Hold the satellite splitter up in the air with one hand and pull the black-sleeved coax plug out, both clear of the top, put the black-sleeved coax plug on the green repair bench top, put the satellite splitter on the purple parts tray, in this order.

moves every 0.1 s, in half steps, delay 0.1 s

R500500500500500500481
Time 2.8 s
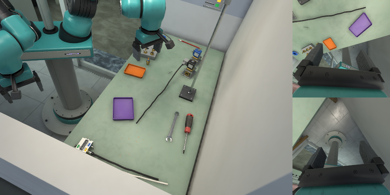C552 R404653366500600501419501441094 L514635413500600501419500441094

R519508493498504499500
R547522483497508497500
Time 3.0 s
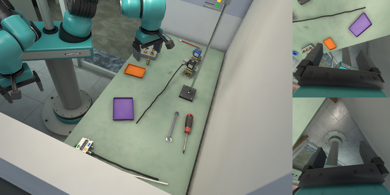C552 R404653365500600500419501441090 L514635413500600501419500441094

R571534474495514496500
R588542466491518495500
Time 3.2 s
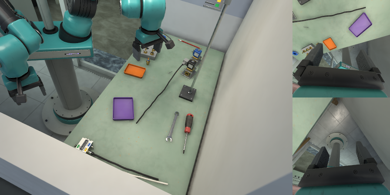C552 R410656363501600499417501445075 L514635413500600501419500441094

R595546464489522495500
R593546464489524495500
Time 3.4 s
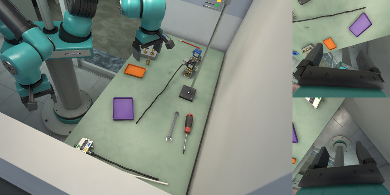C552 R421661359503600495413500451075 L514635413500600501419500441094

R592546465487526494500
R593548464485528493500
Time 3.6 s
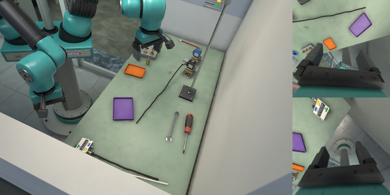C552 R431666355504600491409500460075 L514635413500600501419500441094

R586548466483532493500
R576544469483534495500
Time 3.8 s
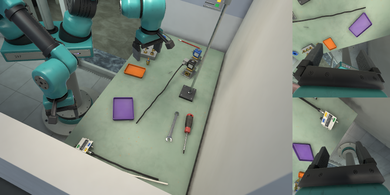C552 R441671351504599485404500470075 L514635413500600501419500441094

R562538475483534495500
R548534479482534497500
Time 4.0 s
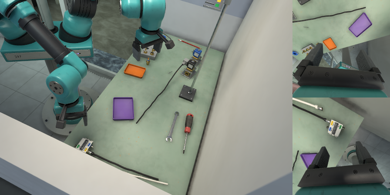C552 R449676348503598479401500483075 L514635413500600501419500441094

R537530482480534498500
R527526485482534499500
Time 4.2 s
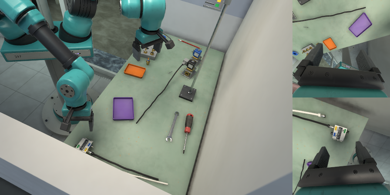C552 R453679346501596472400500496075 L514635413500600501419500441094

R518522489481534500500
R509520492483532501500
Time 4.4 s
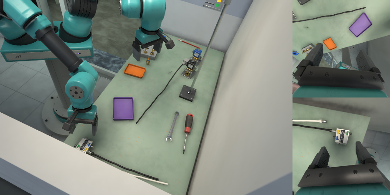C552 R456682345497594466400500509075 L514635413500600501419500441094

R506520495485530502500
R501516496486526504500
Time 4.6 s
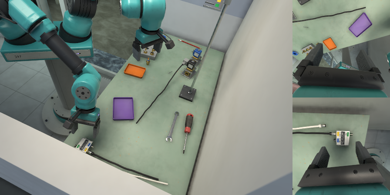C552 R457684344492592461402500521075 L514635413500600501419500441094

R499512498489522503500
R499510498489520503500
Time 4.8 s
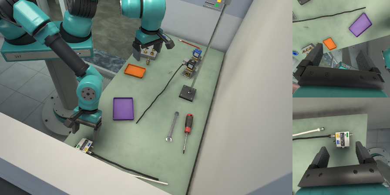C552 R457686344486589457405500531075 L514635413500600501419500441094

R498506499493512502500
R499504502498504501500
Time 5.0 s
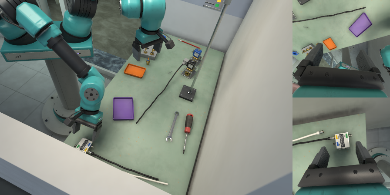C552 R457687344482588455407500537075 L514635413500600501419500441094

hold
hold
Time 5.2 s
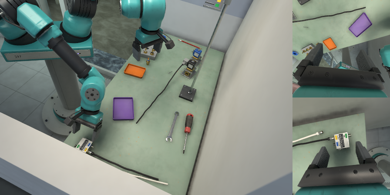C552 R456687344482587455407500538075 L514635413500600501419500441094

R500502500
R499518498
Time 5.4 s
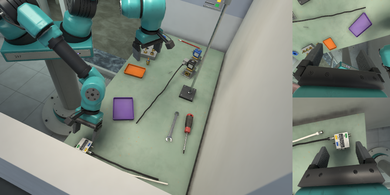C552 R456687344482587455407500538075 L514635413500600501419500441094

R495536496
R495546496
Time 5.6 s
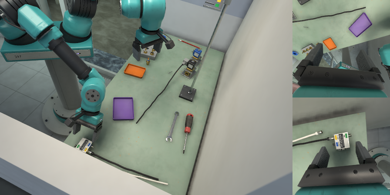C552 R456690343482587455407500538075 L514635413500600501419500441094

R497546497500502500484
R501538498
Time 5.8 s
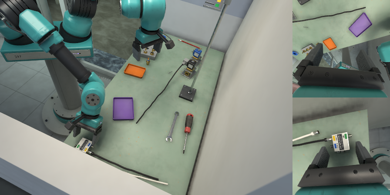C552 R456695343481587455408500538075 L514635413500600501419500441094

R500528500
R499516502
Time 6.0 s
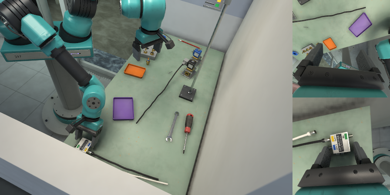C552 R456699343481587455408500539060 L514635413500600501419500441094

R500504500
hold
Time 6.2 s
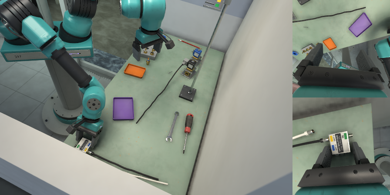C552 R456700343481587455408500539059 L514635413500600501419500441094

R500500500
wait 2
R500500500500500500460
R500500500500500500460
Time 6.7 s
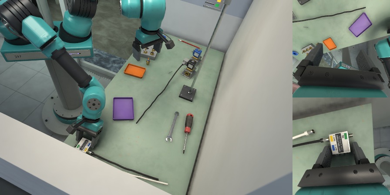C552 R456700343481587455408500539059 L514635413500600501419500441094

R500500500500500500460
R500500500500500500460
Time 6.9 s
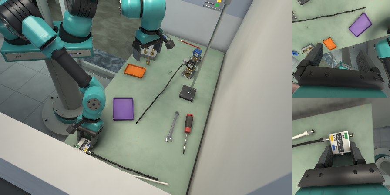C552 R456700343481587455408500539050 L514635413500600501419500441094

R500500500500500500490
R500500500500500500490
R500488500500500500490 L499500498502494499460
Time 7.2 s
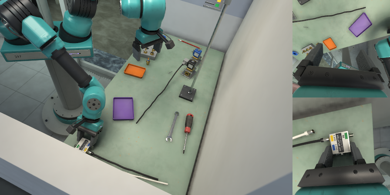C552 R456700343481587455408500539049 L514635413500600501419500441094

R500466500 L497502491507486496460
R502446501496500501500 L493504483512478495460
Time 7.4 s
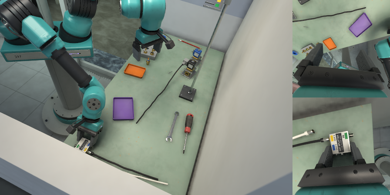C552 R456699343481587455408500539049 L514635413500600501421501439090

R501442502484500504500 L491504481514472494460
R501440502475500507500 L490502478514470494464
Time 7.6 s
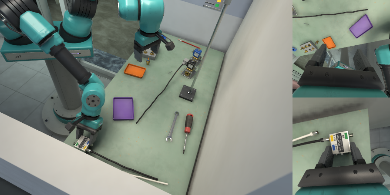C552 R456694343481587454408500538049 L513635411502600506426505433072

R503444505468500509500 L489504480516470495500
R508446509466500508500 L488504478518470495500
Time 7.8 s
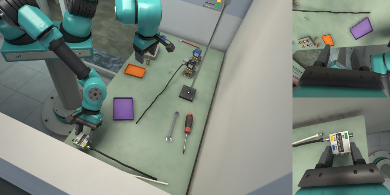C552 R456687343479582446408501538049 L512636409503599512434511426054

R512452516466498508500 L488504478518470497500
R513452521465494506500 L487504479517468499500
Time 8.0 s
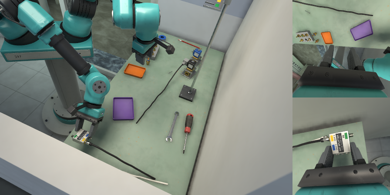C552 R456681344476573436408503538049 L511636407503598519443518420036

R517454526467488507500 L489504480517468499500
R521456534469484507500 L487504479519470500500
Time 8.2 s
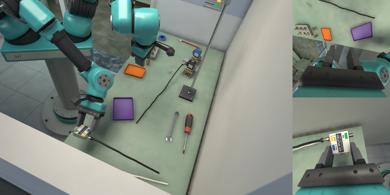C552 R458676347476564427407506535049 L510636404501597526453523415036

R525460541469484505500 L487504479518470501500
R530460551468482503500 L486504477518468503500
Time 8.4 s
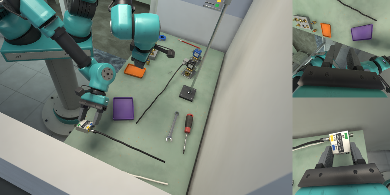C552 R460671350479554418405507529049 L509637402498595532464529412036

R534460559468482503500 L486504477518470503500
R538462568468484503500 L486504479518470503500
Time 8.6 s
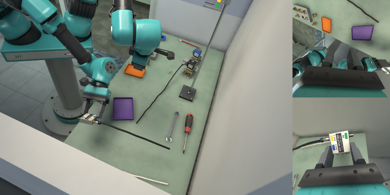C552 R463667356484543411403509521049 L507637400493592538474535410036

R543462578466484500500 L486504479517470505500
R548464584469486499500 L486504477517468507500
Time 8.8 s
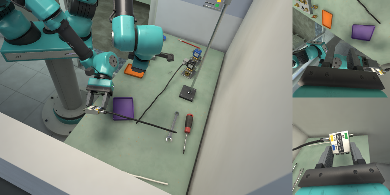C552 R467662363490532406402510514049 L505637397487589543484541410036

R547468586471486499500 L486502477517468507500
R545472585475488501500 L487502479514472509500
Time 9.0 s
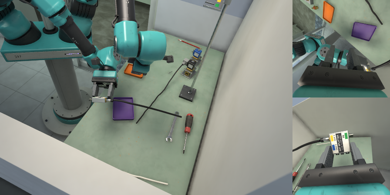C552 R472658372495520402401512507049 L504638395479586547494547412036

R542474580477490499500 L487502479514474509500
R538480572482490499500 L489502480512476508500
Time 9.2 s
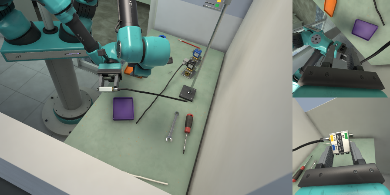C552 R477655382500511401401512501049 L502638392472583549502551414036

R533484562484492497500 L489502482510478507500
R523488542490496497500 L491502489506484506500
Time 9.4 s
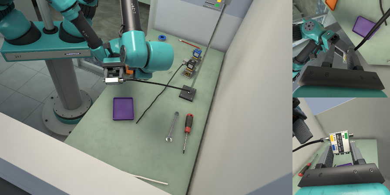C552 R482653390504504400401512496049 L501638390465579550508556417036

R511494518496498499500
hold
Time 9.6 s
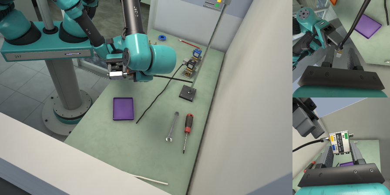C552 R484651395506500400401513494049 L500638389460577550512558420036

hold
R498500499
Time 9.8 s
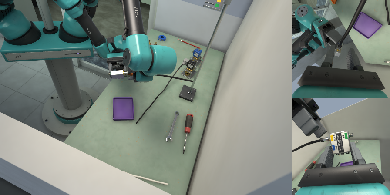C552 R485651395506499400401513494049 L500638388459577549513558420036

hold
hold
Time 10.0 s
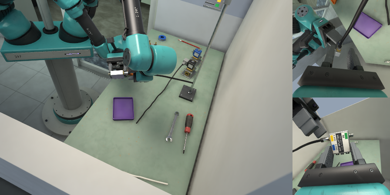C552 R485651395506499400401513494049 L500638389459577549513558420036

hold
L497510510502500501500
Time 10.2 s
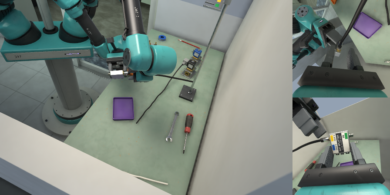C552 R485651395506499400401513494049 L500638389459577549513558420036

L494520521
L491524522502500501500
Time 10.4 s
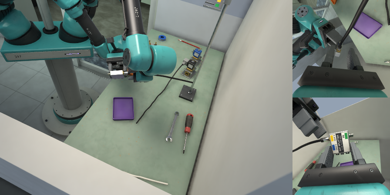C552 R485651395506499400401513494049 L500639389459577550513559420036

L490524518502500501484
L491520514
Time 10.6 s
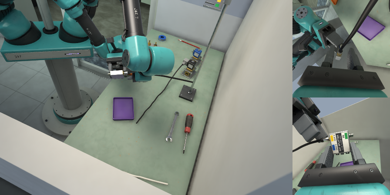C552 R485651395506499400401513494049 L499642392459576550512559420036

L492516512
L494508506
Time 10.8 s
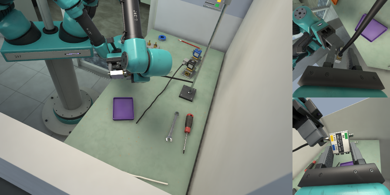C552 R485651395506499400401513494049 L498644394459576551512560421027

hold
L500500500
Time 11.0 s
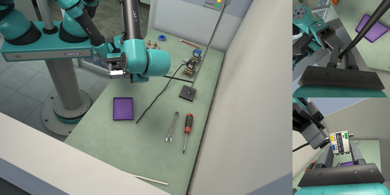C552 R485651395506499400401513494049 L497645394459576551512560421020

hold
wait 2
L500500500500500500480
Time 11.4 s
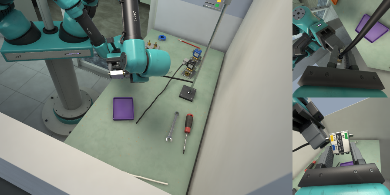C552 R485651395506499400401513494049 L497645394459576551512560421020

hold
hold
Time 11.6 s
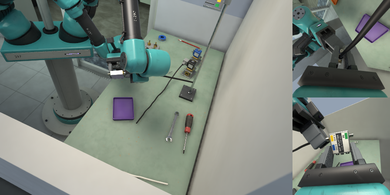C552 R485651395506499400401513494049 L497645394459576551512560421012

hold
L504500499
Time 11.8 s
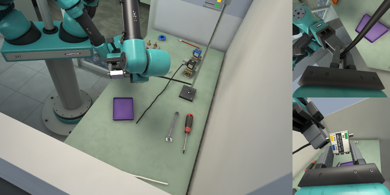C552 R485651395506499400401513494049 L497645394459576551512560421011

L508498500
R500500500498500499500 L516498501
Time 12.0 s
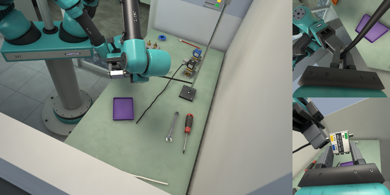C552 R485651395507499400401513493049 L497645395459576551512560421011

L523496501
L529496501
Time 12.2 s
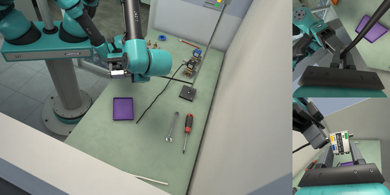C552 R486651395508499400401512492049 L499645395458575551512560421011

L535494500
L525498501
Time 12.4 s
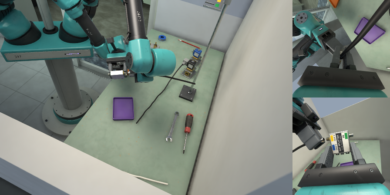C552 R485651395507499400401513493049 L502645395459576551512560421011

L510498501
hold
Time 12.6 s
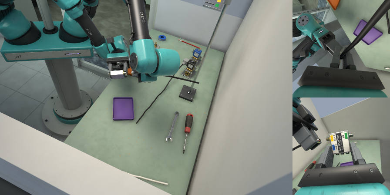C552 R485651395507499400401513493049 L504644395459576551512560421011

L500500500
hold
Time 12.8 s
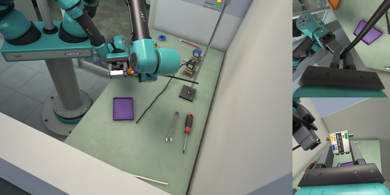C552 R485651395507499400401513493049 L505644395459576551512560421011

hold
hold
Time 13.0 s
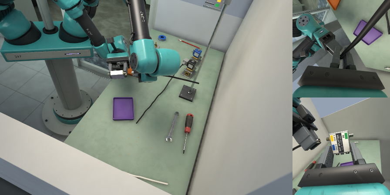C552 R485651395507499400401513493049 L505644395459576551512560421011

hold
hold
R497510495510498501500 L502520473495494496500
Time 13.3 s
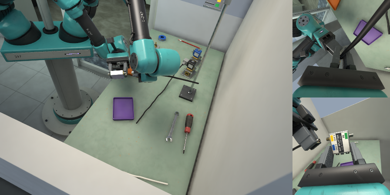C552 R485651395507499400401513493049 L505644395459576551512560421011

R493522489518496503500 L506540447490488493500
R490528484524494503500 L507556431486482490500
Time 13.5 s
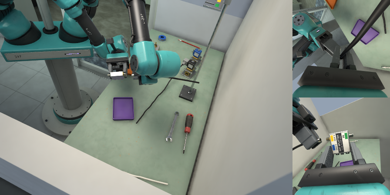C552 R484653395508504400401513493049 L505648391459578548516558420011

R490532484528494504500 L508562425481478486500
R490534484532494506500 L508566425479476485500
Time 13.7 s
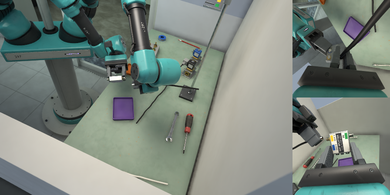C552 R483656393510513401401512492049 L506654383459582540524552418011

R490534484532492506500 L509564430480474483500
R488534484531492507500 L509564438482474482500
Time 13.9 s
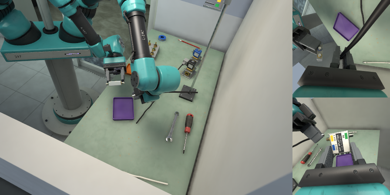C552 R482660391512525404401511491049 L507661375460587530534545418011

R488534486529494507500 L508558448482474482500
R488536484529494507500 L508558452483474480500
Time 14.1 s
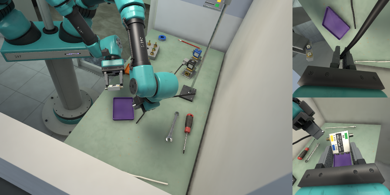C552 R481664390513537408401509489049 L507668369464591521545537419011

R490534484529492507500 L508554461483474480500
R490532486531492507500 L506554466484476478500
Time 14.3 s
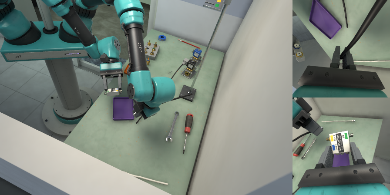C552 R480668388515547413401508488049 L508674364469594513555529422011

R488532486529494507500 L506552473486480477500
R490532486529494509500 L506554479484488476500
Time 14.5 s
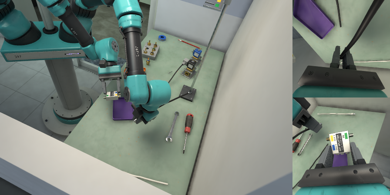C552 R478672386516557420401507486049 L509680360476597505564520426011

R490532486531492509500 L507558483484496476500
R487532488529494509500 L504556489487500479500
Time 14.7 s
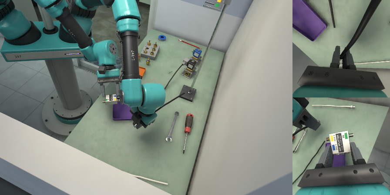C552 R477675385515567427401505484049 L510686358484599499568510427011

R487532488527494508500 L502554492492500485500
R489528488524494510500 L503548497496500493500
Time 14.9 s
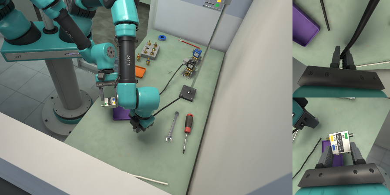C552 R476679384515575435402504482049 L510693357491599495568503427011

R489526488524494510500 L501544498
R492522493521496506500 L500534500
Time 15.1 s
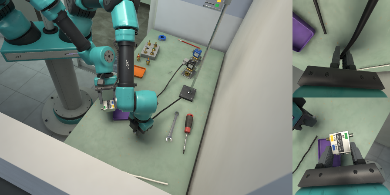C552 R475682382514581443402502480049 L510698357493600494568501427011

R494518492517496505500 L502524501
R495510496509498505500 L502512501
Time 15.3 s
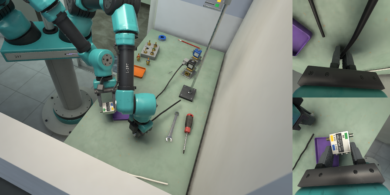C552 R474685381513585449402502479049 L510701357493600494568500427011

L500506500500500500519
R500500500500500500500
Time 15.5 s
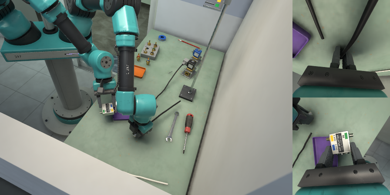C552 R473685381512587452402501478049 L510702357493600494568500427011

hold
hold
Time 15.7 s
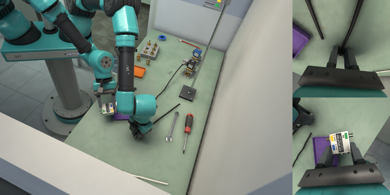C552 R473685381512587452402501478049 L510702357493600494568500427026

hold
hold
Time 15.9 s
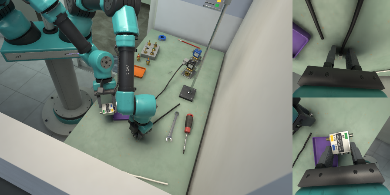C552 R473686381512587452402501478049 L510702357493600494568500427030

hold
hold
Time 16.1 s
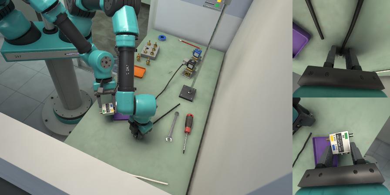C552 R473686381512587452402501478049 L510702357493600494568500427030

hold
hold
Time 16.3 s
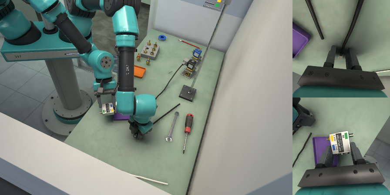C552 R473686381512587452402501478049 L510702357493600494568500427030

hold
R519502512 L499478502
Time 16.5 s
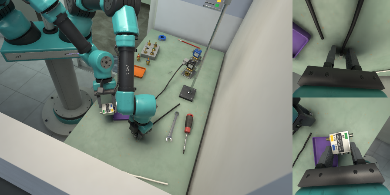C552 R473685381512587452402501478049 L510702357493600494568500427030

R540504527 L501454504500500500540
R555508538 L508438515500500500540
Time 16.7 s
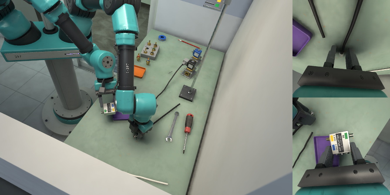C552 R476686383512587452402501478049 L510699357493600494568500427030

R560516537 L511436524500500500540
R555526533 L517438534500500500540
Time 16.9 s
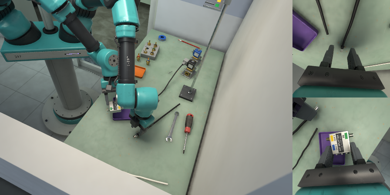C552 R483687387512587452402501478049 L511692359493600494568500427045

R542534527 L519446541500500500540
R526538516500498500500 L518454543500500500535
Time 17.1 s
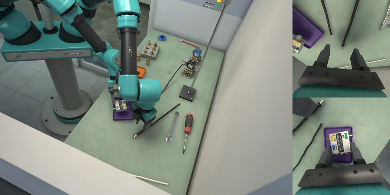C552 R488690390512587452402501478049 L513685363493600494568500427063

R512538508 L517458541
R503530503 L516466536
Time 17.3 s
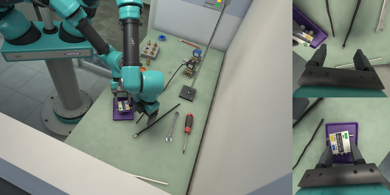C552 R490695392512587452403501477049 L515681368493600494568500427081

R502522501 L515470532
R501512498 L509484517
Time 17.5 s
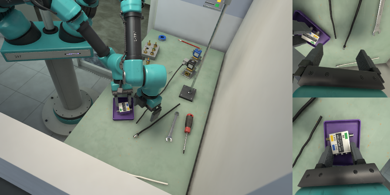C552 R491698392512587452403501477049 L517677372493600494568500427094

R500504500500500500510 L503496505
hold
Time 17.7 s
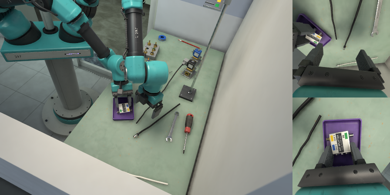C552 R491699392512587452403501477049 L518675373493600494568500427094

hold
hold
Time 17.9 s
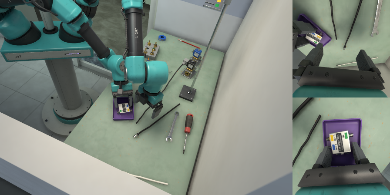C552 R491699392512587452403501477059 L518675373493600494568500427094

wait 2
R498480499
R498456499
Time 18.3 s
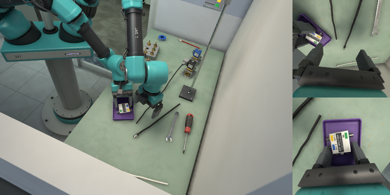C552 R491699392512587452403501477059 L518675373493600494568500427094

R500438500
R500430500
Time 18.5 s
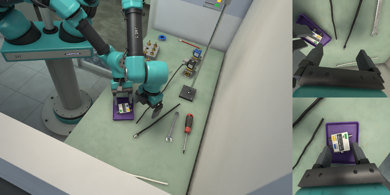C552 R491693392512587452403501477059 L518675373493600494568500427094

R500426500
R500428500500500500535
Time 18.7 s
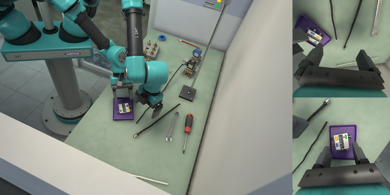C552 R491685392512587452403501477059 L518675373493600494568500427094

R500438500
R500446500
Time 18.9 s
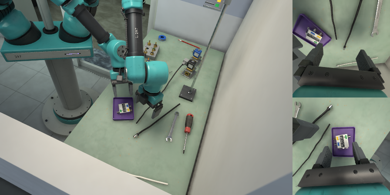C552 R491677392512587452403501477063 L518675373493600494568500427094

R502470501
R500490500
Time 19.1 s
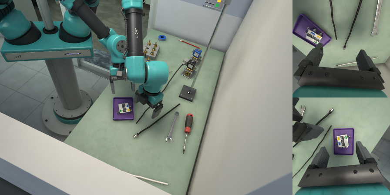C552 R491672392512587452403501477081 L518675373493600494568500427094

hold
hold
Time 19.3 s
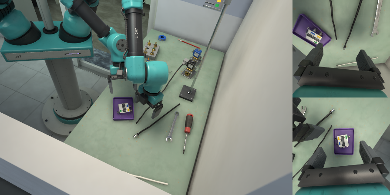C552 R491671392512587452403501477094 L518675373493600494568500427094

hold
hold
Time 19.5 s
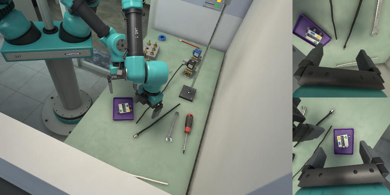C552 R491671392512587452403501477094 L518675373493600494568500427094

hold
hold
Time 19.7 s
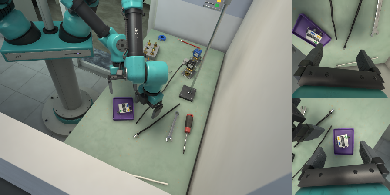C552 R491671392512587452403501477094 L518675373493600494568500427094

hold
hold
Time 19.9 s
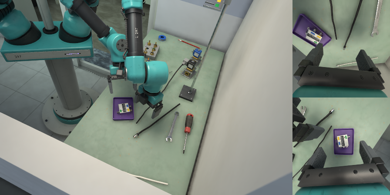C552 R491672392512587452403501477094 L518675373493600494568500427094

hold
hold
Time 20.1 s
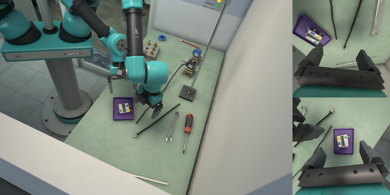C552 R491672392512587452403501477094 L518675373493600494568500427094

done
